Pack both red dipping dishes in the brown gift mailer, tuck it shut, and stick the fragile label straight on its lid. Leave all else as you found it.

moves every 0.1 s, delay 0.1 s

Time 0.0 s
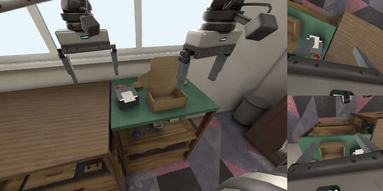C538 R537539314500600500408500461110e602490284 L463540325500600500408500461110e418503272 E477538

hold
B500500498
B500500492
B500500485
B500500477
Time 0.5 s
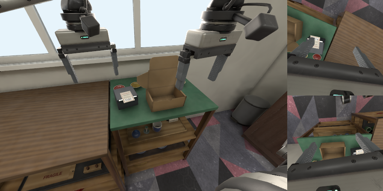C538 R537539314500600500408500461110e602490284 L463540325500600500408500461110e418503271 E477538

L501500500 B500500469
R501500500 B500500461
B500500455
B500500449
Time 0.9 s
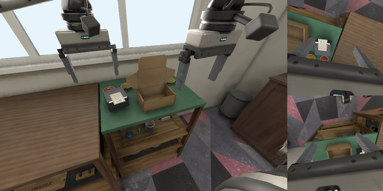C538 R537539314500600500408500461110e601490285 L463540325500600500408500461110e418503270 E477538

B500500443
B500500437
L501500500 B500500432
B500500428
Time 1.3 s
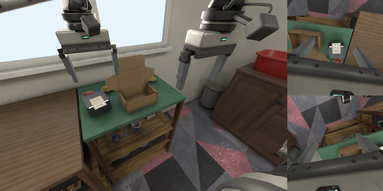C538 R537539314500600500408500461110e601490286 L463540325500600500408500461110e417503269 E477538

R501500499 B500500424
B500500421
B500500419
B500500418
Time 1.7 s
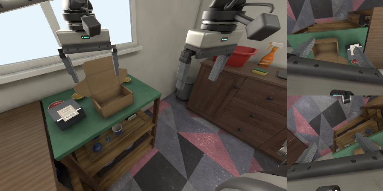C538 R538539314500600500408500461110e601490286 L464540325500600500408500461110e417503269 E477538

B500500418
B500500418
B500500418
B500500419
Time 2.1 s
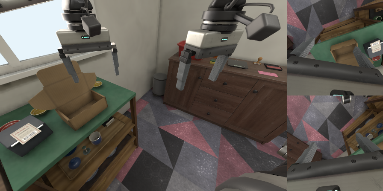C538 R538539314500600500408500461110e601490286 L464540325500600500408500461110e417503269 E477538

B500500422
B500500425
B500500428
B500500433
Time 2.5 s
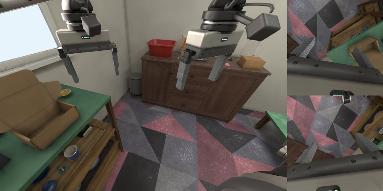C538 R538539314500600500408500461110e601490286 L464540325500600500408500461110e417503269 E477538

B500500438
R499500500 B500500443
B500500449
B500500456
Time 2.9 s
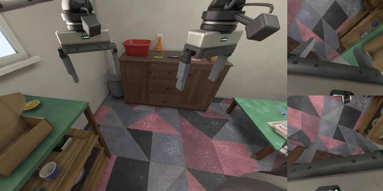C538 R537539314500600500408500461110e601490285 L464540325500600500408500461110e418503270 E477538

B500500463
L499500500 B500500470
B500500477
R499500501 B500500485
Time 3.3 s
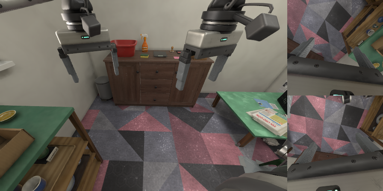C538 R537539314500600500408500461110e602490284 L463540325500600500408500461110e418503271 E477538

L499500500 B500500493
B504500499
B512500501
B524500500
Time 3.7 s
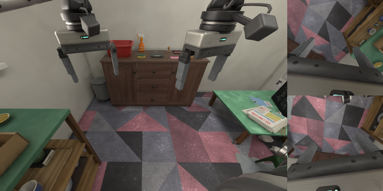C538 R537539314500600500408500461110e603490283 L463540325500600500408500461110e419503272 E477538

B535500500
B545500500
B552500500
B559500500
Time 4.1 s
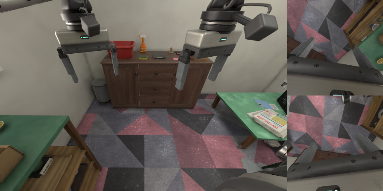C538 R537539314500600500408500461110e604490281 L463540325500600500408500461110e419503269 E477538

B563500500
B566500500
B566500500
B564500500
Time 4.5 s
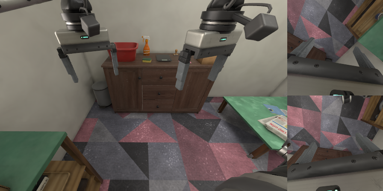C538 R537539314500600500408500461110e602490284 L463540325500600500408500461110e418503272 E477538

B560500500
B555500500
B548500500
B539500500
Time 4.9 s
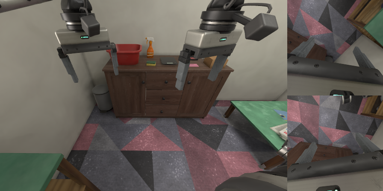C538 R537539314500600500408500461110e604490281 L463540325500600500408500461110e420503269 E477538

B529500500
B518500500
hold
B500500504
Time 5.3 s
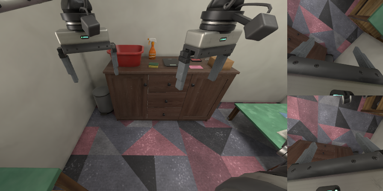C538 R537539314500600500408500461110e603490283 L463540325500600500408500461110e419503271 E477538

B499500511
B500500519
B501500526
R499500500 B501500533
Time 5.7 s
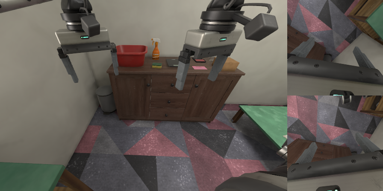C538 R537539314500600500408500461110e603490282 L463540325500600500408500461110e419503272 E477538

L499500499 B500500540
B500500547
B500500554
B500500560
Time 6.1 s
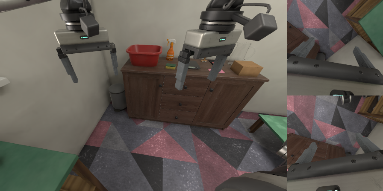C538 R537539314500600500408500461110e604490282 L463540325500600500408500461110e419503273 E477538

R499500500 B500500565
B500500569
B500500573
L499500500 B500500576
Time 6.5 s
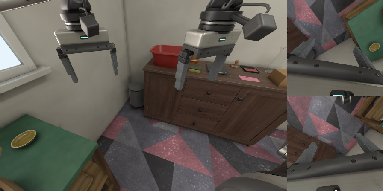C538 R537539314500600500408500461110e604490281 L463540325500600500408500461110e420503274 E477538

B500500579
B500500581
B500500582
B500500583
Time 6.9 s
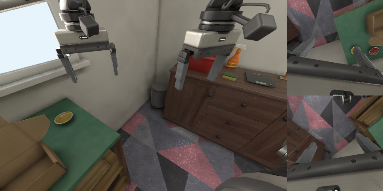C538 R537539314500600500408500461110e604490281 L463540325500600500408500461110e420503274 E477538

B500500583
B500500582
B500500580
B500500578
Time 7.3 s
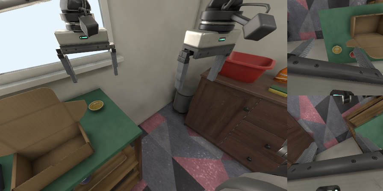C538 R537539314500600500408500461110e602490284 L463540325500600500408500461110e418503271 E477538

B500500575
B500500571
B500500566
B500500562
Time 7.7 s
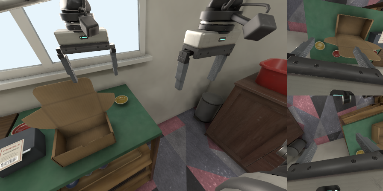C538 R537539314500600500408500461110e604490281 L463540325500600500408500461110e419503274 E477538

L501500500 B500500556
B500500550
B500500544
R501500500 B500500537
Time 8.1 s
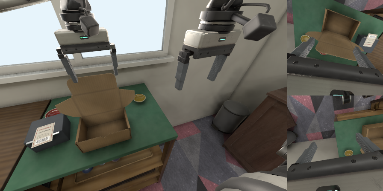C538 R537539314500600500408500461110e603490282 L463540325500600500408500461110e419503273 E477538

B500500530
B500500522
L501500500 B500500515
R501500500 B500500507
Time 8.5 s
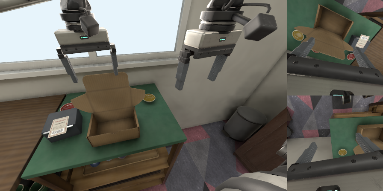C538 R537539314500600500408500461110e603490283 L463540325500600500408500461110e418503272 E477538

hold
hold
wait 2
E504502
E524512
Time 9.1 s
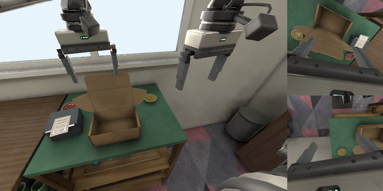C538 R537539314500600500408500461110e602490284 L463540325500600500408500461110e418503272 E477538

E552527
E577539
E583542
E566534
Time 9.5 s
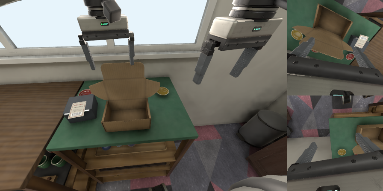C543 R551537307500600500402500478110e610488266 L480538331500600500402500478110e427501286 E487543

hold
hold
hold
hold
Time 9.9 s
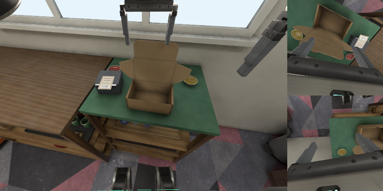C550 R567535295500600500400500500110e616486242 L503536334500600500400500500110e441499302 E500550

hold
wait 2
R518510495500507500500 L486504504501500500500
R536520490500515500497 L471508507503499500500
R542524488500518500500 L466510509503499500500
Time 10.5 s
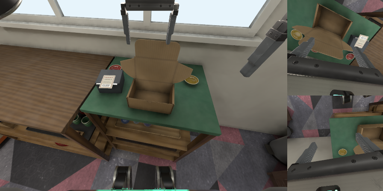C550 R571536294500600500400500505110e618489240 L502536335500600501400500501110e440499302 E500550

R539523489500517500495 L468510508503499500496
R527517493500512499500 L477507506
R515509496499506499500 L488503503
R510505497499504499500 L493502502501500501500
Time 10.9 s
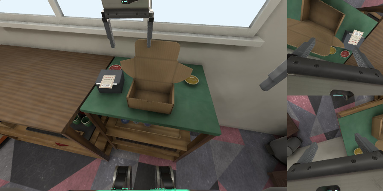C550 R586545290499600501404499527105e628513235 L489540338500600505400500499106e427502302 E500550

R509505497500504499500 L494502502
R508505498500503499500 L494502502
R504503500499501499500e500497497 L493502501
R503503500499501499500e496464479 L493502501501500500500
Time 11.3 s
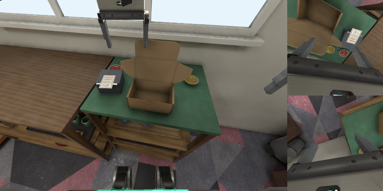C550 R590547289500600500405500533105e629523236 L486541339500600506400500499106e425503301 E500550

R509504496500504500500e492453464 L493501502
R512505495501506501500e492468468 L494501502
R510506497501505501500e494484481 L495502502
R514509496500506500500e494489482 L489504503501500500500
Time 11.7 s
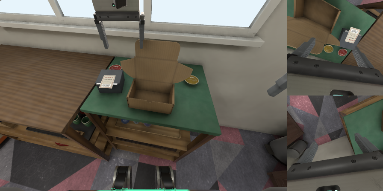C550 R593549288500600500407500537105e627509225 L483542340500600507400500499106e423503301 E500550

R527516492500512500500e491487473 L477506506502499500500
R536520490500516500497e489486471 L469509508503499500497
R537521492500517500500 L468511510504499500500
R531520496500517499500 L470512511503499500500
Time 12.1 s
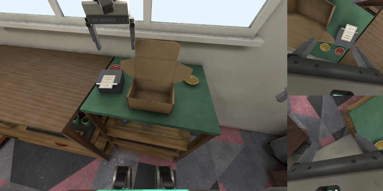C550 R604555285500600500414499552102e623503215 L474544342500600509400500498105e415505299 E500550

R525517500500517499500 L472512512503499500500
R518514505499517500500 L475514514503499500500
R512512510500517500500 L479516517503499501500
R505509515500516500500 L485518519503499501500
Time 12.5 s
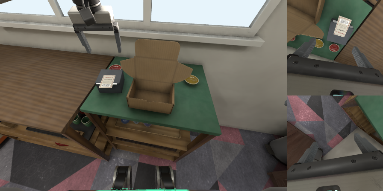C550 R615563285500600500431500572102e622501213 L462549347500599514400500497103e407509296 E500550

R499506520500516500500 L490520521503500500500
R492503525500517499500 L493522524503500500500
R485500530500516499500 L495523525503499500500
R481498531500514500500 L497521523503499500497
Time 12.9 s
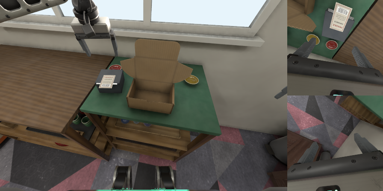C550 R615566293500600500451500587102e625506222 L457558357499598518400500496103e406514297 E500550

R481497528500512500500 L498518520503500500500
R483497524500510500500e504570543 L499515517502500500497
R484497523501509500500e494564545 L500514515502499500500
R481496525501509500500e490536542 L500514516
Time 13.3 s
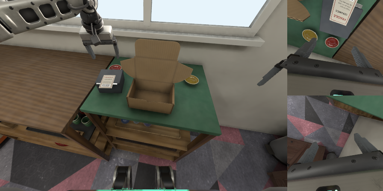C550 R607565305500600499468500595102e629529239 L456567366499598522400500496100e409518299 E500550

R479496526500510500500e490512537 L499515516502500500500
R479495527500510500500e490498535 L499516517502500500500
R476495531500511500500e488495536 L500519521503499500500
R472494537500514500500e484494540 L499523524503499500500
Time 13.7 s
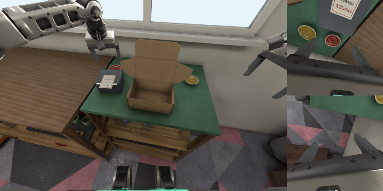C550 R599563316500600500482500598102e625538256 L456573373499597524400500495100e413521302 E500550

R470493541500515500500e479491544 L499524526503500500500
R469493541501515500500e476490542 L499524526503499500500
R469493541501515500500e475484538 L500516518
R470494539501515500500e474479535 L500506507
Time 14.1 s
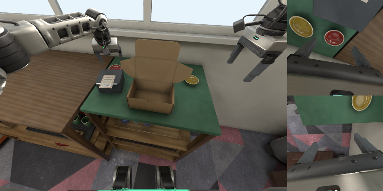C550 R586560333500600499504501600102e616535275 L456584384499596528400500494100e422527305 E500550

R480495526501510500500e482485522 L500500501501500500500
R492498510501504500500
hold
hold
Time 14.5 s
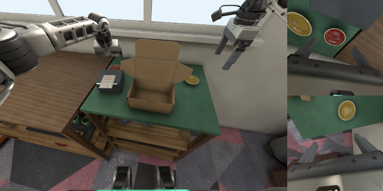C550 R578558345501600500519500598102e608529285 L456585386498596529400500493100e424528305 E500550

hold
hold
L500514505
L499528511
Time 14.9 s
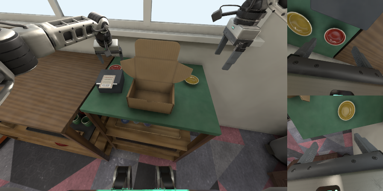C550 R578558345500600500519500598102e608529285 L456585386498596530400501493100e423528305 E500550

L499535513
L499532512
L499523508
L500513505
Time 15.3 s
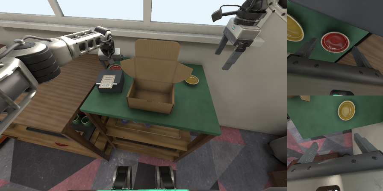C550 R578558345500600500519500598102e608529285 L455599391499596529400501493100e433535307 E500550

L500505502
L500502501
hold
L500500500500501500470
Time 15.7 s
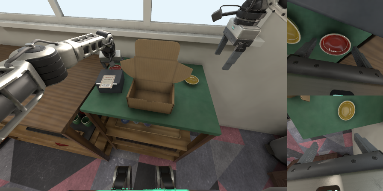C550 R578558345500600500519500598102e609529285 L455602392498596529400500493100e436538307 E500550

hold
hold
hold
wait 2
R485511514502506504500e494497507 L500485500
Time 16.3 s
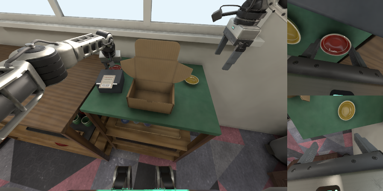C550 R578558345500600500519500598102e609529285 L455602392499596529400501494079e436538307 E500550

R469522528504512508500e486501514 L501470499500499500500
R462525533504514509500 L503463494500497500500
R463526533505513510500 L507462486500495500500
R463525534505513510500 L508462475500491500500
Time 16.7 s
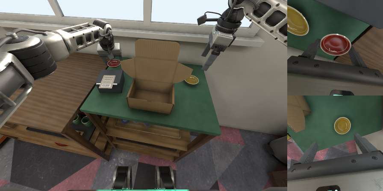C550 R565567356490599505535498594102e603530289 L456589390498595530400500491079e432532307 E500550

R463525534505514509500 L507466465499489500500
R462525534505514509500 L501477459499489500500
R463525534506514510500 L496488456499490500500
R463525534506514510500 L492496452499490500500e465489483
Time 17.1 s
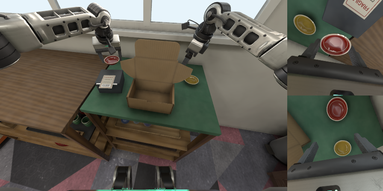C550 R549578370478596515554499584102e593536297 L458577375493595529403500476079e418523304 E500550

R466523532505513509500 L490500449499489500500
R478515520503508505500 L490501447499489499500
L492501449499489500500
R499500501501501500500 L500500454499489500500
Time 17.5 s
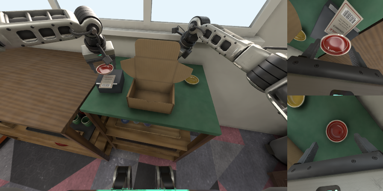C550 R538585381472593524566500576102e582541301 L454576353489596527408501461079e403519296 E500550

L510501462500489500500
L522502472500489500500
L534502480499489500500
L544502487499489500500
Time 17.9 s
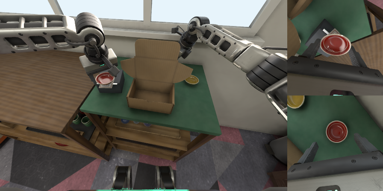C550 R538585381472593525566500575102e582541301 L460576338484595525416500446079e401519294 E500550

L550502492500489500500
L553502495500489499500
L554502496500490499500
L554502495500490499500
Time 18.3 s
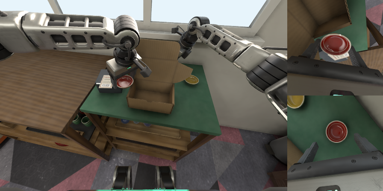C550 R538585381472593525566500575102e581541301 L481577334480596522426500433079e419519304 E500550

L550502495500490500500
L531501497500494500500
hold
R500500500
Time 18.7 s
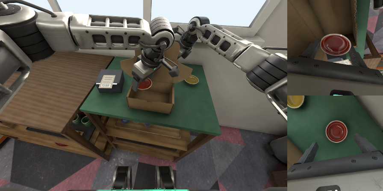C550 R538585381472593525566500575102e581541301 L498578332478596519434500425079e439520308 E500550

hold
hold
hold
R496514505 L501519503
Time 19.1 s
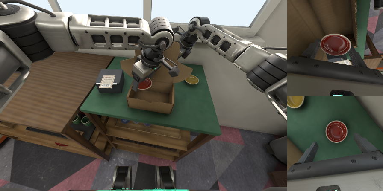C550 R538585381472593525566500575102e582541301 L498578332478596519434500425079e439520308 E500550

R493528510 L502536506
R491535512 L501537505
R492531511 L500528501
R493523507 L500525500
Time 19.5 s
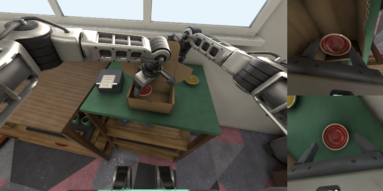C550 R536595384472593524566500575102e575544303 L498589334478596519434500425079e441526308 E500550

R496513504500500500468 L500523500
R499505502 L500518500
L500512500500500500510
L500506500500500500505
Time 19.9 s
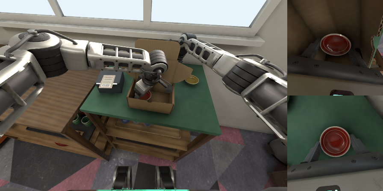C550 R534602387472593524566500575078e569546304 L498600334478596519434500425080e442531308 E500550

hold
L500500500
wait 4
R500486500 L500481500
R501473498 L500461499
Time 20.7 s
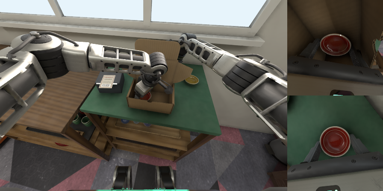C550 R534602387472593524566500575078e569545304 L498600334478596519434500425084e442532308 E500550

R507471490501499500500 L500452497
R516478481500497500500 L497453495500499500492
R525485471499495501500 L488458494499497498500
R530489463500494501500 L477464493497494495486
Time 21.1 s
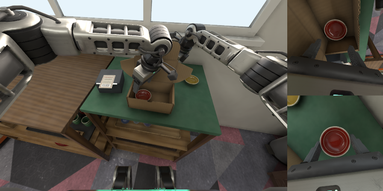C550 R538590381471593524564499577078e579543302 L497580333479596519434501425076e439522308 E500550

R533492459500494500500 L465473495496490492500
R533492458499494500500 L457480499495488490491e449494487
R533492459499494500500 L455483508494487489500e451497484
R532492459499493500500 L458483516494487490493
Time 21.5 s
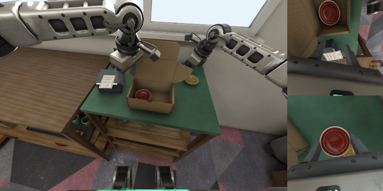C550 R553587363469593522557499582078e600544290 L481569332489599511447503415053e422517304 E500550

R528492459499493500500 L462483524495488490500
R521491458499494501500 L465482529495489490494
R509491457500494500500 L466482533495489491500
R498491457500494500500 L467482534496488491494
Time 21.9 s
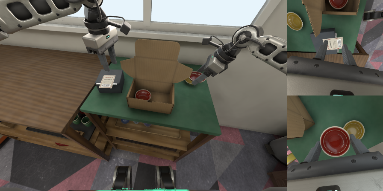C550 R563583345467593519549500587078e615542275 L465561343504600502463503407040e408517298 E500550

R487491457499494500500 L467482535496488491500
R478491457499494501500 L469483533496489491500
R471493463499494501500 L481489520497493495500
R466494470499494500500 L493496506
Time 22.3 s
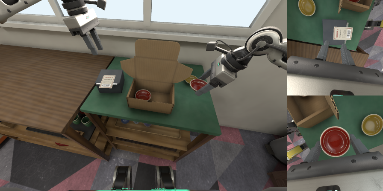C550 R556579327466593516541500591078e621539264 L452554357517598497480500402034e407517298 E500550

R462496481500493500500 L500500501
R458498492500492500500
R454500503500492501500
R452502511500492501500
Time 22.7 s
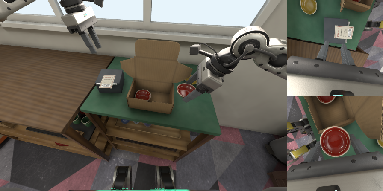C550 R542578320465593512532500595078e617541271 L451553358517598496480500402034e408516298 E500550

R450503515500492500500
R453503515500493500500
R471502509500496500500
R490500503
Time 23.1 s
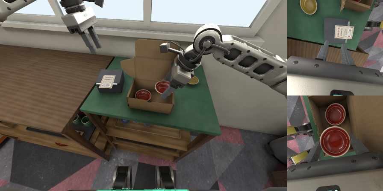C550 R519579326464593507520501598078e602545288 L451553358517599496480500402034e408516298 E500550

hold
hold
hold
R501500500
hold
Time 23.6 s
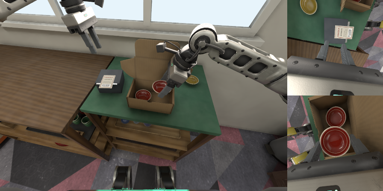C550 R518579326463593507520500598078e600545290 L451553358517599496480500402034e408516298 E500550

R501500501
R501500501
R501500500
hold
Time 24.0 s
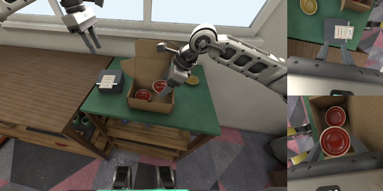C550 R518579327463593507520500598078e600545289 L451553358517599496480500402034e408516298 E500550

hold
R500518503
R500534506500499500500
R500535504
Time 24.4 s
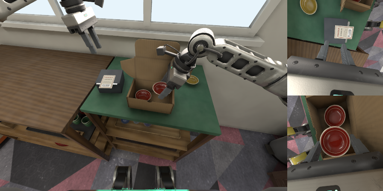C550 R519584327464593507520501598078e600547289 L451553358517599496480500402034e408516298 E500550

R500528501
R500525500e501507496
R501523500
R501518500
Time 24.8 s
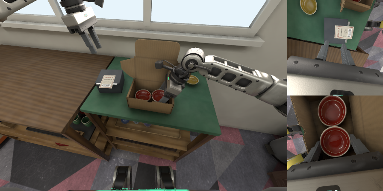C550 R518597328463593507519500598078e600552287 L451553358517599496480500402034e408516298 E500550

R500512500500500500510
R500506500500500500505
hold
hold
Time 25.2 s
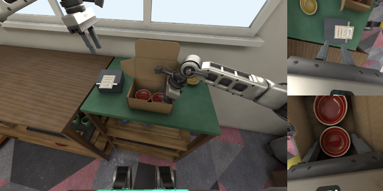C550 R519601328463593507519500598083e600554286 L451553358517599496480500402034e408516298 E500550

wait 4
R499499500
hold
hold
hold
R500482500
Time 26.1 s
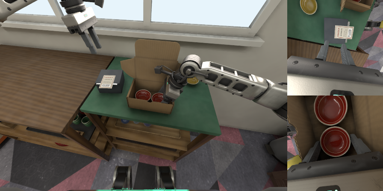C550 R518601328463593507519500598083e600554286 L451553358517599496480500402034e408516298 E500550

R500463500
R499454498
R499453495500500500493
R503452492500500499500
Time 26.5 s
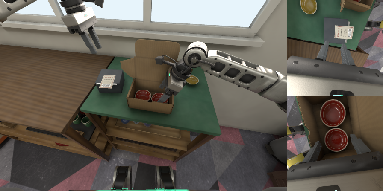C550 R518588328463593507519500598083e600549288 L451553358517599496480500402034e408516298 E500550

R508452489500500498475
R514454488499500496500
R520457489498500494488 L503500499
R524464496498500493500 L517502497
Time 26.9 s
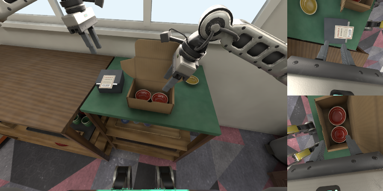C550 R522567323466594507520500598058e602539290 L451553358517599496480500402034e408516298 E500550

R527473505499500494493 L533504494
R530485517499500494500 L541505492
R531495527498500494495 L542505492
R532502535498500494500 L541505492
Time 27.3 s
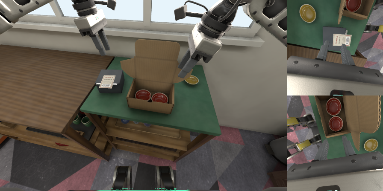C550 R531556324474596506520499598039e604532289 L461554356517599496480500402034e412517300 E500550

R531506536499500494500 L538505492
R520505523 L524503495
hold
R500500501
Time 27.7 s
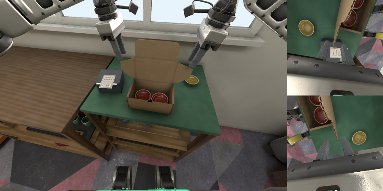C550 R545557338482598503520501598034e602531290 L478557352516599496480500402034e419517303 E500550

L499500500
R499503500500500500495 L500503500500500499495
R497517501 L502516499
R495529501500500500495 L503529499500500500495
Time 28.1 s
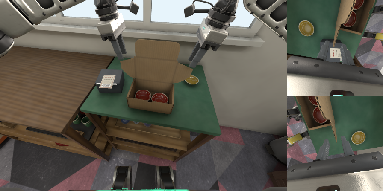C550 R545557338483598503520500598034e603531290 L478557352517598496480500402029e419518303 E500550

R496526501500500500495 L503527499
R498515501 L502515499500500500495
R499506500501500500495 L501506499
R499502500 L500502500500500500495
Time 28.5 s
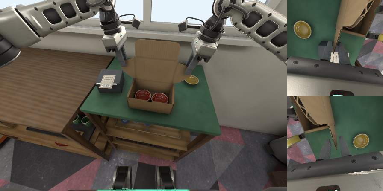C550 R544567339483598503520500598024e603535290 L479567351517598496480500402019e419522304 E500550

R500500500500500500495
L500499500500500500496
R500500500500500500495
L500500500500500500497
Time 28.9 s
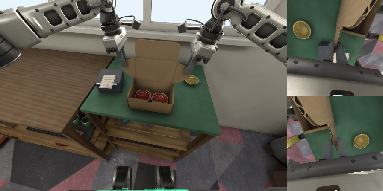C550 R544567339483598503520500598014e603535289 L479567351517598496480500402010e419523304 E500550

R500500500500500500497
L500500500500500500497
R500500500500500500497
hold
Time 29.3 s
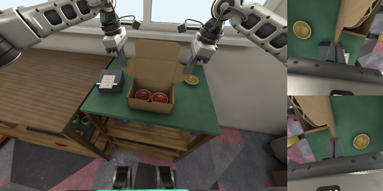C550 R544567339483598504520500598003e603535289 L480567351517598496480500402002e419523304 E500550

L500500500500500500504
R500500500500502500504 L500500499500499500500
R499500497500508500500 L500500497500492500500
R498500494500515500500 L500500494500485500500
R497500493500519500500 L500500493500481500500e491494496
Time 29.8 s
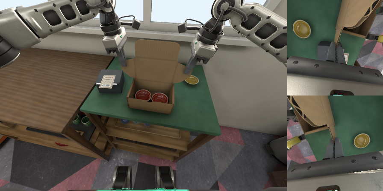C550 R544567338483598504525500597002e603535289 L479567351518598497485500401002e418523303 E500550

R497500493500520500500 L500500493500480500500e491496496
R496500494500520500500 L501500493500480500500e493499497
R496500494500520500500 L501500493500481500500e494496497
R496500494499519500500 L502500493499481500500e495496497
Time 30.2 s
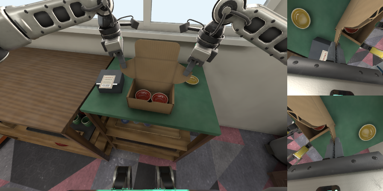C550 R542568335485598509552500586002e605536288 L479567348518598503514500401002e414522302 E500550

R495500494499519500500 L502500493499480500500
R495500495500520500500 L503500493500480500500
R494500495500520499500e497497503 L503500494500480500500
R494500496500519499500e496496504 L504500494500480500500
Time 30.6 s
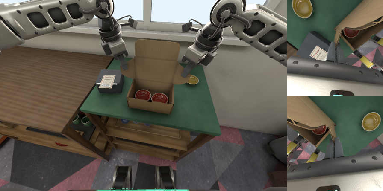C550 R540567333488598513574500567002e604536288 L480567345516598508542500409002e412520301 E500550

R494500496500519500500 L504500494499480500500
R494500496499520500500 L505500494499481500500
R493500497499520500500 L505500495500481500500
R493500498500520500500 L505500495500480500500
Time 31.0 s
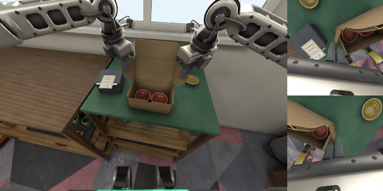C550 R538567331492598516590500543002e603535290 L482567342513598512567500426002e412519300 E500550

R493500498500519500500 L506500495500480500500
R493500498500519500500e491494507 L506500496500480500500
R493500499500520500500e493488506 L506500497500481500500
R493500500500520500500e491490507 L506500497500481500500
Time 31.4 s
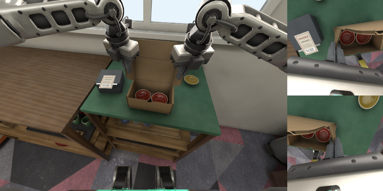C550 R535567330497598518599500515002e599534292 L485567340509598515586500448002e414517301 E500550

R493500500500520500500e491493507 L506500497500480500500
R493500500500519500500e490489507 L507500498499480500500
R494500500500518500500e492487506 L506500498500482500500
R495502497506511499500e498494502 L502503495506489499500
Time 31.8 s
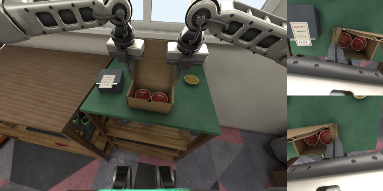C550 R531567330502598517599500485002e596529295 L488567339504598517597500475002e418516303 E500550

R498505492513503497500 L499506492513497497500
R499507490516499496500 L497508490516500497500
R499508490515499497500 L497508491516501497500
R500509491515499497500 L497509492515501498500
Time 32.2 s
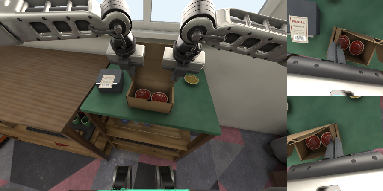C550 R530569328507594533597501477002e596528295 L488569336506594533599499484002e414515301 E500550

R500509491515499496500 L497509492515501498500
R499510492515499496500 L497510492515501498500
R499511493515500496500 L497510493515500498500
R500511494515500497500e492501505 L498510494515500498500e496508500
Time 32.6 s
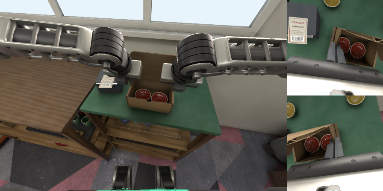C550 R529572324511583554598500479002e595530295 L487573332511583554598499481002e409518299 E500550

R500510494514499497500e491495506 L498509495514501498500e497509500
R500506496509499498500 L499506497509501499500e498507500
R500503498503500499500 Le501501501
L500500501500499500500
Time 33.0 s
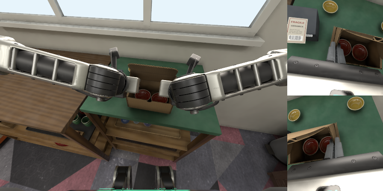C550 R529576322514571569598500481002e592530297 L486576330515570569598500479002e408522299 E500550

hold
hold
L500499500
R501500500500500500512
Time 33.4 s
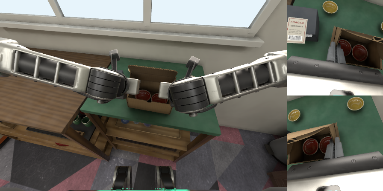C550 R529577322514571569598500481002e592530298 L486578330515570570598500480002e408523299 E500550

hold
hold
hold
R499498499500501501503
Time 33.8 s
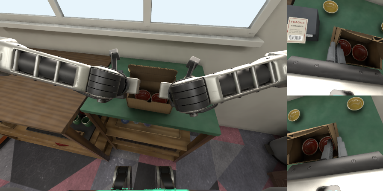C550 R529577322514571569598500481014e592530297 L486577330514571569598500480002e408523299 E500550

R498489490498502503500e499486501 Le499500500
R497480481495502506500e499473499
R498483485494502508500e508480495
R501491494493502509500e517492490
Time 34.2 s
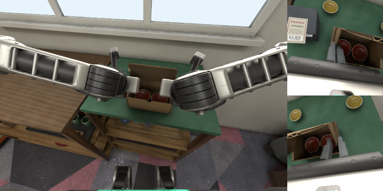C550 R529572318512573567598504478017e592523298 L486576330514571569598500480002e408522299 E500550

R503496499492502511500
R503497499491502513503
R503497500490501514500
R503496501490501514500
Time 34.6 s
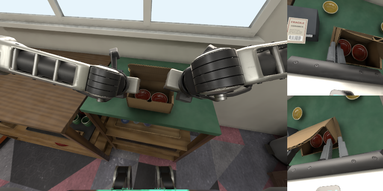C550 R529569316501582557595517474018e601523292 L486577330514571569598500480002e408522299 E500550

R503495500490502515500
R503495499490502515500
R503495500491502515500
R503496500492502515500
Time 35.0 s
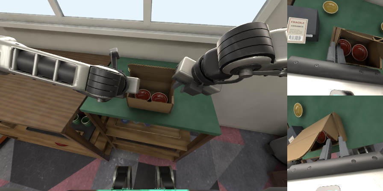C550 R531567316483588545589533468020e611525282 L486577330514571569598500480002e408522299 E500550

R503495499492502516500
R502494499492502516503
R502494499493502516500
R502494499493502517500
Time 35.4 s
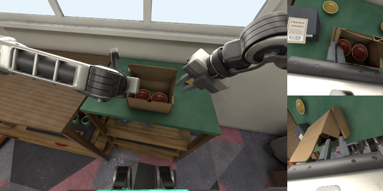C550 R532565315463586535578549461023e619528271 L486577330514571569598500480002e408522299 E500550

R502494499494502517500
R501493499494503517500
R501493498494503517500
R501493498495502518500
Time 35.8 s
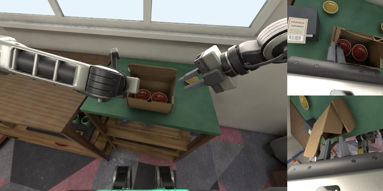C550 R533562315443577529562563453023e624530261 L486577330514571569598500480002e408522299 E500550

R501493499495502518500
R500493499494503517500
R499493499494502517500
R499493499494502517503
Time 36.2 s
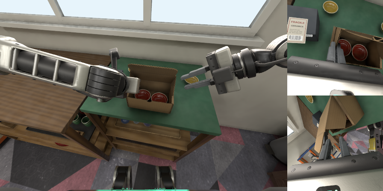C550 R533559314426562526542572445023e627531252 L486577330514571569598500480002e408522299 E500550

R499494500493502516500
R499494500493501516500
R499494500493501516500
R498493500493502517500
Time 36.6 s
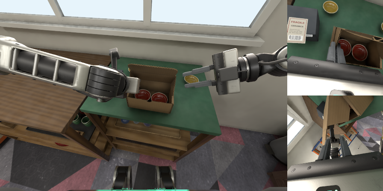C550 R532556314413544523522575437026e628532248 L486577330514571569598500480002e408522299 E500550

R498493501492502517500
R498493501492501516500
R497493501492501516500
R497493501492501517500
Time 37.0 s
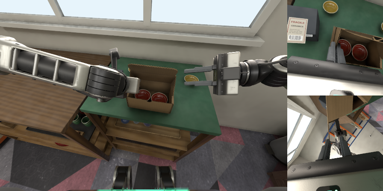C550 R532553315405524521502570428026e628533246 L486577330514571569598500480002e408522299 E500550

R498493501492501517500
R499493502493501515500
R500496501496501510500
R500499500
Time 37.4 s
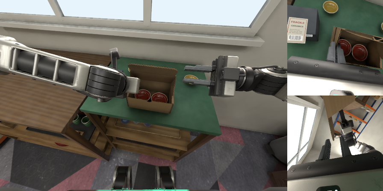C550 R531550315402503521485560421026e628536247 L486577330514571569598500480002e408522299 E500550

hold
hold
R484497504499499500495e496502515
R469495508499498500500e492509527
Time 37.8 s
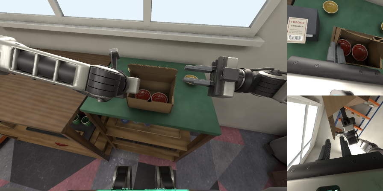C550 R531550315402500522482558421026e627536247 L486577330514571569598500480002e408522299 E500550

R473496507499499500495
R486499504
R495500501
hold
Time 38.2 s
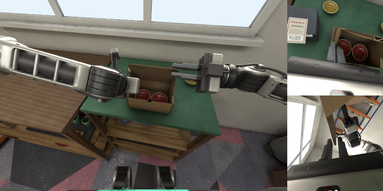C550 R521549318402500520483557419016e625540256 L486577330514571569598500480002e409522299 E500550

hold
R501500500500500500495
hold
R500500500500500500497
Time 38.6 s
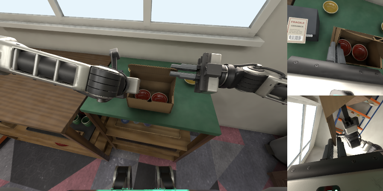C550 R521549318402500520483557419011e625540256 L486577330514571569598500480002e409522299 E500550

hold
R500500500500500500497
R500500500
L500500500500500500512
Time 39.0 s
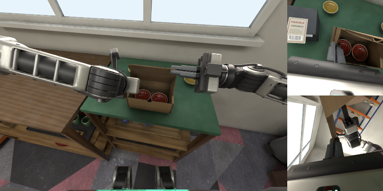C550 R521549318402500520483557419002e625540256 L486577330514571569598500480002e409522299 E500550

hold
R500500500500500500497
hold
L499498499500500500503
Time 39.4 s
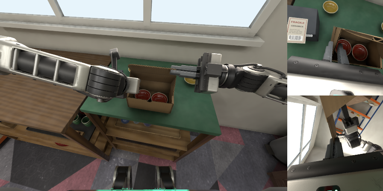C550 R521549318402500520483557420002e625540256 L486577330514571569598500480014e409522299 E500550

R500500499500500500504 L495489490
L490480483498500500500
L479483488492501500500
R500501500501500500500 L470490499486501499505
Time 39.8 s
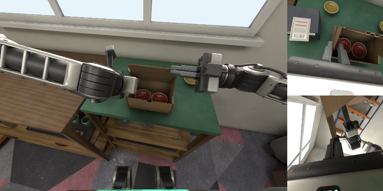C550 R521549318402500520483557420002e625540256 L484572326514572568598500480017e406520297 E500550

R499503497507500498500 L472492510483501499500
R499505494514500497500 L482490517482502499507
R498507493518500497500 L495488523483502499500
R498508493519500496500 L504485528483502499508
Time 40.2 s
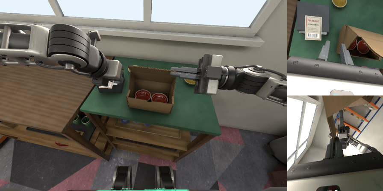C550 R520550317402500520485566426002e625540255 L473568329516585550597494479029e394516288 E500550

R499508494519499496500 L510485529483502499500
R499508494519500496500 L514488528484501499514
R499509495519500496500 L521495524485501500500
R499509495519500496500 L527503520487501500517
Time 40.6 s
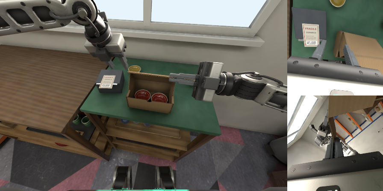C550 R520553314402500520489584447002e625543253 L477562341519595526597487479051e403514294 E500550

R499509496519500496500 L534513514489501499500
R499509496518500496500 L539520509491501499519
R500509497518500496500 L542525506492501500500
R500510498519500496500 L543526505492501500515
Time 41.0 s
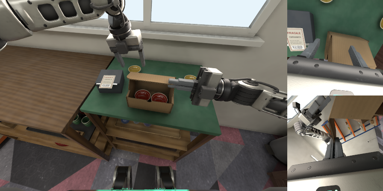C550 R519557312402500520494596472002e625545252 L491566348519598508596483479087e420516304 E500550

R500510499519500496500 L541526505492500500500
R500510499519500496500 L537526504493500499508
R500510499519500496500 L528531502495500499500
R500510499519500496500 L519534500497500500500
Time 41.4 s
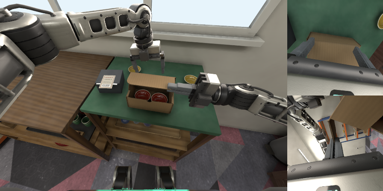C550 R519561311402500520500600500002e624548251 L509578349520598496596480481110e441523308 E500550

R500510500518500496500 L509531497
R500510501518500496500 L502524495500500500500
R500509502519500496500 L499513496
R501509502519500496500 L500504499
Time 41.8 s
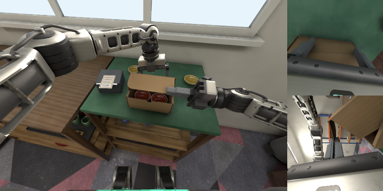C550 R519565311402500520504597524002e623552250 L514590349519598493596480481110e447531308 E500550

R501509503518500496500
R501508503517501496500e498504501
R500505502511501498500
hold
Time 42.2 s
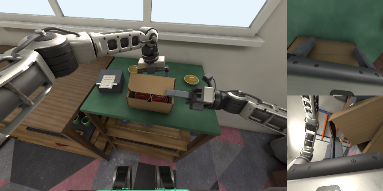C550 R519569312402500520510585552002e622555250 L514592348520598493596479481110e447531308 E500550

hold
hold
R500501501500500499510
R501502501499500500509
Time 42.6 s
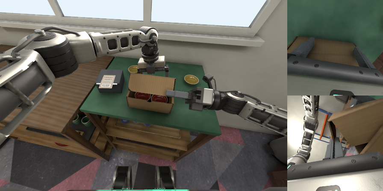C550 R519570312402500520511583555003e622555250 L514592348520598493596479481110e447531308 E500550

R501502501493500501500
R500501500485500503503
R500501500482500503500
R500501499481500503505
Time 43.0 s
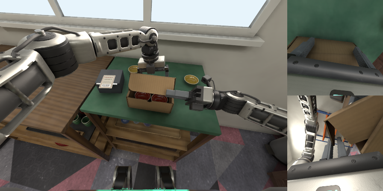C550 R520570312402500520508590542015e622555251 L514592348520598493596479481110e447531308 E500550

R500501499481501503500
R500501499482501504500
R500501499482500504500
R500502499481500503505
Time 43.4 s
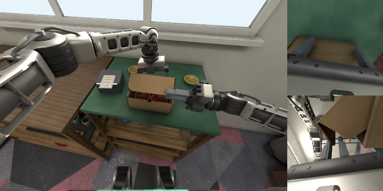C550 R519570312402499520503599516018e623553251 L514592348520598493596479481110e447531308 E500550

R500501499481500503500
R500500499481500504500
R500500499481500504500
R500500499481500503504
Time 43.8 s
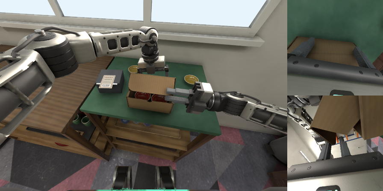C550 R519570311402500520498600491024e623552251 L514592348520598493596479481110e447531308 E500550

R500500499482500503500
R500500499482500504500
R500499498481500504500
R500499498481500503500
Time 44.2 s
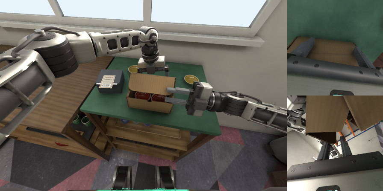C550 R519570311402499520491592461028e623550252 L514592348520598493596479481110e447531308 E500550

R500499498482500503500
R500499499482500503503
R500498499481500504500
R500498500481500504500
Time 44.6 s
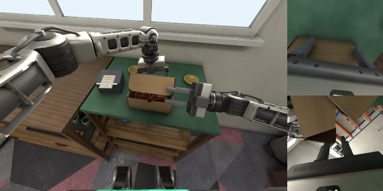C550 R519569310402500520487577437031e624548252 L514592348520598493596479481110e447531308 E500550

R500498500482500503500
R500499500482500502500
R500503500486500496500
R501507501490500489500
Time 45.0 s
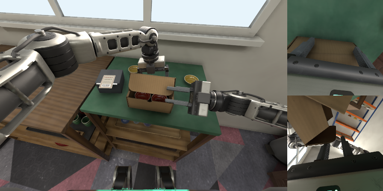C550 R519568310402501520484558420031e624547252 L514592348520598493596479481110e447531308 E500550

R501508502492501485500
R501509503493501484500
R501509503494501485500
R501510504496501487500
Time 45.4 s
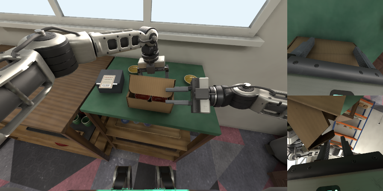C550 R519571310405524519495549413031e625540255 L514592348520598493596479481110e447531308 E500550

R501510503498500492500
R501509503
R501510502499500499500
R500510501
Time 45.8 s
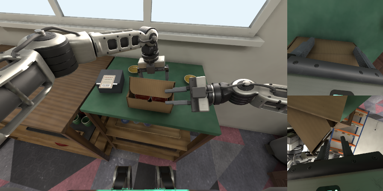C550 R520574311408534519499548412031e625536257 L514592348520598493596479481110e447531308 E500550

R500511499
R500511498
R500512498
R500512498
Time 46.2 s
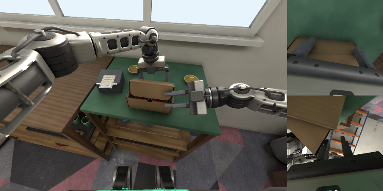C550 R520579310408534519499547412031e624538258 L514592348520598493596479481110e447531308 E500550

R500512498
R499511496
R498507491
R497502486
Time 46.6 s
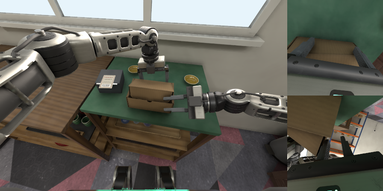C550 R519583309408534519499547412031e624540257 L514592348520598493596479481110e447531308 E500550

R498500489
hold
hold
hold
R501488499498499494494 L486494511500499498496
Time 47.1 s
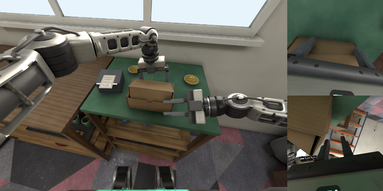C550 R519583305408534519499547412031e625540256 L514592348520598493596479481110e447531308 E500550

R503476497496498488489 L472488522500498496486
R503472499495498485500e502472504 L464484522500496492500
R504473501494498484493 L463483513501494489491
R500477509493498483500 L467483504501493488500e449495492
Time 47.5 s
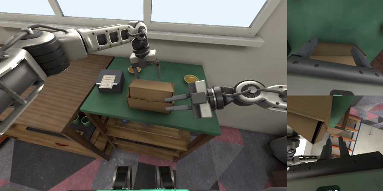C550 R520575304413548515508542410020e625531257 L505587355526596493595473484096e439530308 E500550

R494483519493498483495 L474486496501494488489e453498489
R489489528494498483500 L479487490501493487500
R486492532494498484493 L479487485501492486488
R485496530494498484500 L478486482501492485500
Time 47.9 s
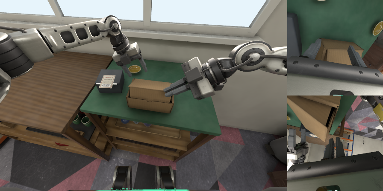C550 R518567312428569507520530407006e619521271 L492581354544590499590456493076e417530303 E500550

R486501527494498483500 L478485481501492484490
R488510520494498483500 L477487481500492484500
R491522510494498484500 L476489482500492484491
R494529501495498485500 L475491484501491484500
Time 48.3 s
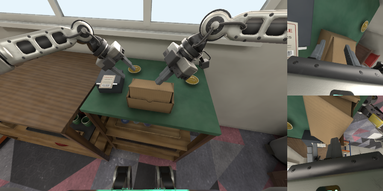C550 R512568323448585497529514405000e603513288 L483574346563577507577437503054e397533291 E500550

R496531496496498487500 L473493486501491484493
R498527495497499491500 L469496489501492484500
R499520497499500495500 L466500491501492484495
R499515498500500498500 L465503493501491483500
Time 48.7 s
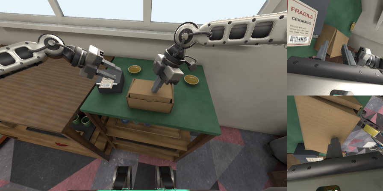C550 R510580323465593489533502406000e592513296 L470571340578560518559420511038e382538274 E500550

R499513498500500499500 L464505495501491483496
R499510498499500499500 L463507496501492484500
L464507496501492485496
L468507496501492485500
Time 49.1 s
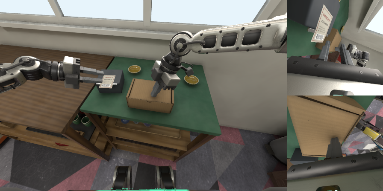C550 R510585322468594489533500406000e590515297 L454573337587539530535408516029e374541258 E500550

L474509495501493486500
L485517492502492486500
L499528487502491484500
L505526488501493488500
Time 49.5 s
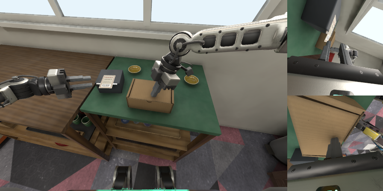C550 R510585322468594489533500406000e590515297 L443578335589519541513402518025e372542249 E500550

L503513495500497494500
hold
L500500500500500500500
hold
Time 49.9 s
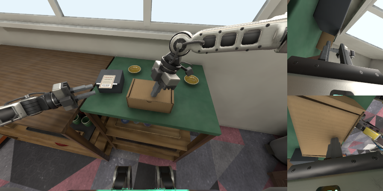C550 R510585322468594489533500406000e590514297 L444585332588508546500402517025e373547247 E500550

L500500500500500500495
L509500504
L522501510
L525501512500500500494
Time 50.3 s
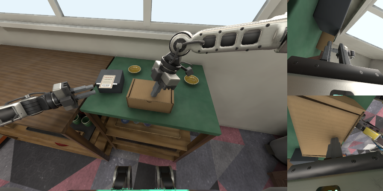C550 R510585322468594489533500406000e590515297 L445585332588509547500402517020e373547247 E500550

L516501508
L507500504
hold
hold
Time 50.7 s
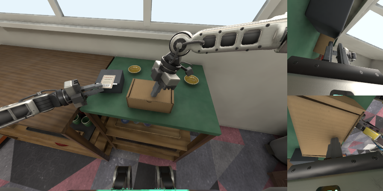C550 R510585322468594489533500406000e590515297 L453585336588508547500402517014e375551251 E500550

L500501500500500500495
hold
L500500500500500500497
hold
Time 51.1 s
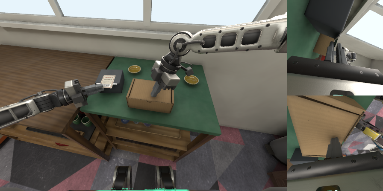C550 R510585322468594489533500406000e590515297 L453585336588508547500401517008e375552251 E500550

hold
hold
hold
hold
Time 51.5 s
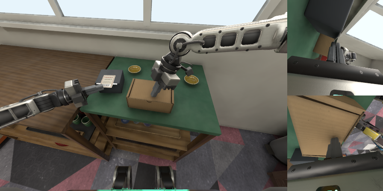C550 R510585322468594489533500406000e590515297 L453585336588508547500401517000e375551251 E500550

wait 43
R502494500 L500496500495501500500
R505482503 L500490501488501501500
R511477511501500500500 L500485502483500501500
R519485520 L500483503481500500500
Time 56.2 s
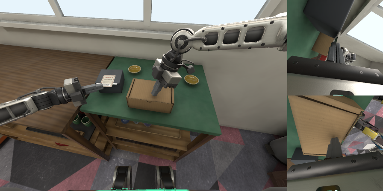C550 R511582322468594489533500406000e591513296 L454583336588513545501403525000e375549252 E500550

R524492526501501500500 L500480504484500500500
R527495527501501500500 L500475504488500501500
R520497520 L500471502492500501500
R509499509501500500500 L499467501
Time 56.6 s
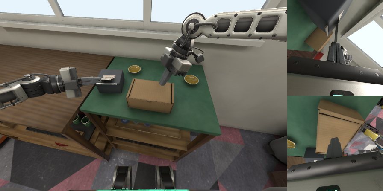C550 R520577332468594491532502405000e595513294 L454574338588524541502412547000e373541254 E500550

L500475500
L500489500
L500498500500500499500
hold
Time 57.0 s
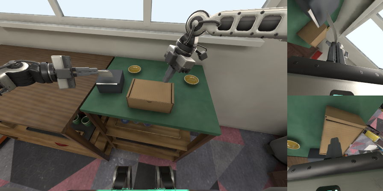C550 R523576335468594491532502405000e595513294 L453564338588525540502413550000e372537253 E500550

hold
L513500499500501500500
L532500497500503500500e505502516
L545499495500504500500
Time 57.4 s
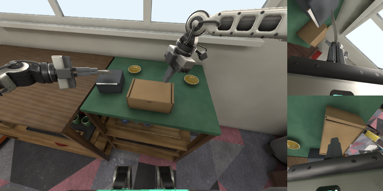C550 R523576335468594491532502405000e595513294 L455564338588525540502413550000e373537254 E500550

L548499494500504500500
L547499494500504500500
L547499494500505500500
L547499494500505500500
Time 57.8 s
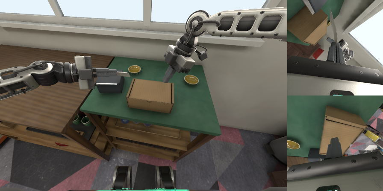C550 R523577335468594491532502405000e595513294 L475564335591525534505413550000e377539264 E500550

L547500494500504500500
L543501495500503500500
L537503495500503500500
L529506496
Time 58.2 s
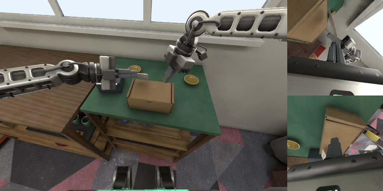C550 R523577335468594491532502405000e595513294 L496564332593525528508413549000e385539278 E500550

L522509496
L513512495499500501500
L504514493497500501500
L499517490497500500500
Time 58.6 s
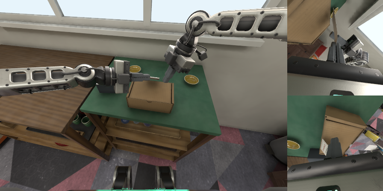C550 R523577335468594491532502405000e595513294 L506568330593525526509414550000e391538285 E500550

L498519487497500500500
L498519488497500501500
L498518491
L498513495499500500500
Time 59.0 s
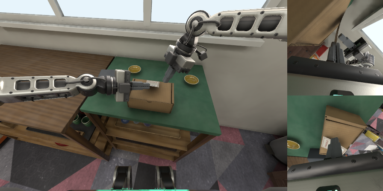C550 R523577335468594491532502405000e595513294 L505576326593527525510416554000e390542284 E500550

L499506498499500500500
hold
hold
R498501501
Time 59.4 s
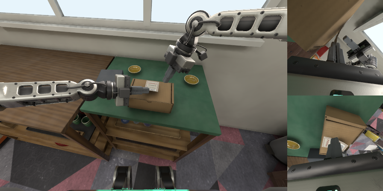C550 R523577335468594491532502405000e595513294 L505579324593528525510417555000e390544283 E500550

R485505507
R471510513500499500500e471502517
R466512515
R470513513
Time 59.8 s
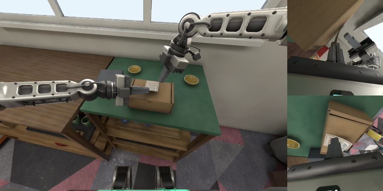C550 R516579338468594491533502406000e589514298 L505579324593528525510417555001e390544283 E500550

R482514507
R494513503 L500500500500500500511
R500508501
hold
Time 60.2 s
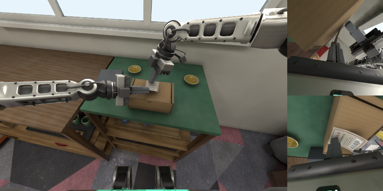C550 R508584341468594491533502406000e581517302 L505579324593528525510417555011e390544283 E500550

hold
L500500500
L499499495
L497498488
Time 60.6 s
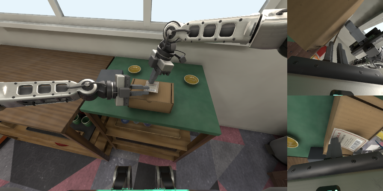C550 R508584341468594491533502406000e581517302 L505579324593528525510417555012e390544283 E500550

L494498484
L492498484500500501497
L490501494501500507500
L488504505502500513493
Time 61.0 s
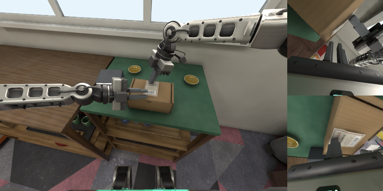C550 R508584341468594491533502406000e581517302 L502578318593528525510417555007e387541280 E500550

R500504500500499500500 L487505511503500515500
L487507512502500515500
L491512509501500510500
L496516504
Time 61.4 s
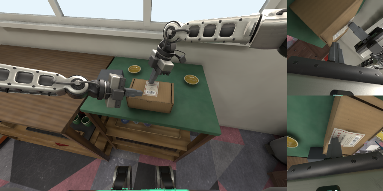C550 R508584341468594491534502406000e581517302 L497580321585545526527419552000e391520286 E500550

L499513500
hold
hold
R500499500
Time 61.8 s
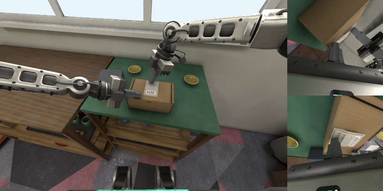C550 R508584341468594491534503406000e581517302 L496584322584547527529419551000e391521287 E500550

R500495497
R497494482500501500500
R495497468
R496505475
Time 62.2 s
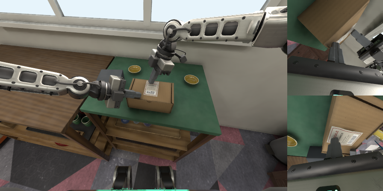C550 R507583338468594491533502406000e582515301 L496584322584547527529419551000e391521286 E500550

R498510491
R500508499
hold
R500499500
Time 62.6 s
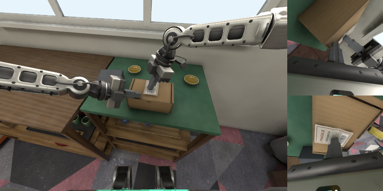C550 R506584332468594492533503406000e584515301 L496584322584547527529419551000e391521286 E500550

R501494503
R504493521
R506497536
R504504526
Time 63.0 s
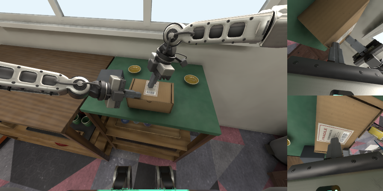C550 R507582335468594491533503406000e583515301 L496584322584547527529419551000e391521287 E500550

R501508507
R499507492
R497503483
R496503477
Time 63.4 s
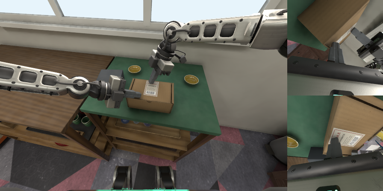C550 R508584341468594492533503406000e581517302 L496584322584547527529419551000e391521286 E500550

R496503476
R495503477
R496503478
R495504477
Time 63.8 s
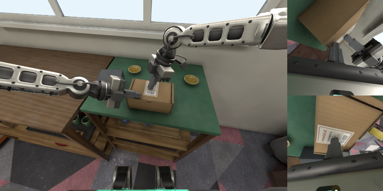C550 R507584333468595492533503406000e584515300 L496584322584547527529419551000e391521286 E500550

R496504479
R497504485
R498504493
hold
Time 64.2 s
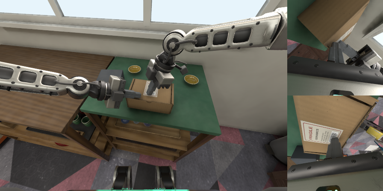C550 R505585324468595492533503406000e586513300 L496584322584548526530419551000e391521286 E500550

R499504498
hold
hold
R499494499 L500493502
R501482498499500500510 L499481502500499500510
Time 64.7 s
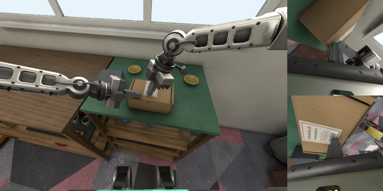C550 R505585323468595492533503406000e586513299 L496584322584548526530419551000e391521286 E500550

R510470500 L491471504
R523468499500500500520 L479468507500500500524
R536473498e530488479 L466473512
R545480497500500500520e536493474 L457480515500500500520
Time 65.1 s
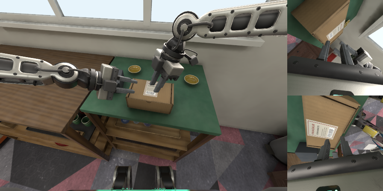C550 R512573323468594492533503406030e591509296 L490571324584548527529419551030e387514281 E500550

R550484497e536499472 L453484516
R547486497499500500500e533502472 L456486515
R529492498 L472492510
R510497500
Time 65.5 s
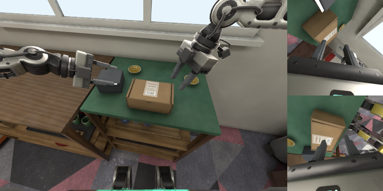C550 R532566321468594491532502405050e606508284 L471565331584548527529419551050e377518266 E500550

hold
L501500500
hold
hold
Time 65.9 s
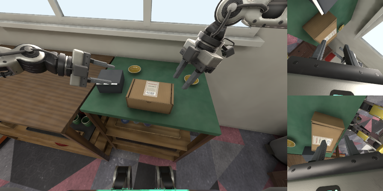C550 R533566321468594491533502406050e607508282 L470565331584548527529419551050e377519265 E500550

hold
R500501500
hold
hold
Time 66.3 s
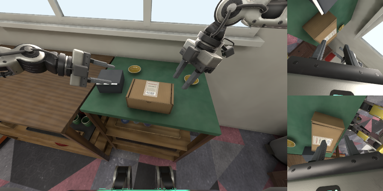C550 R533566321468594491533502406050e607508282 L470565331584548527529419551050e377519265 E500550

hold
hold
hold
hold
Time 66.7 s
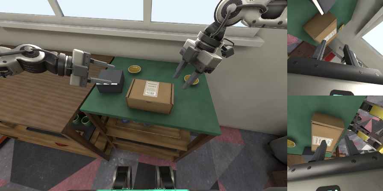C550 R533566321468594491533502406050e607508282 L470565331584548527529419551050e377519265 E500550

done
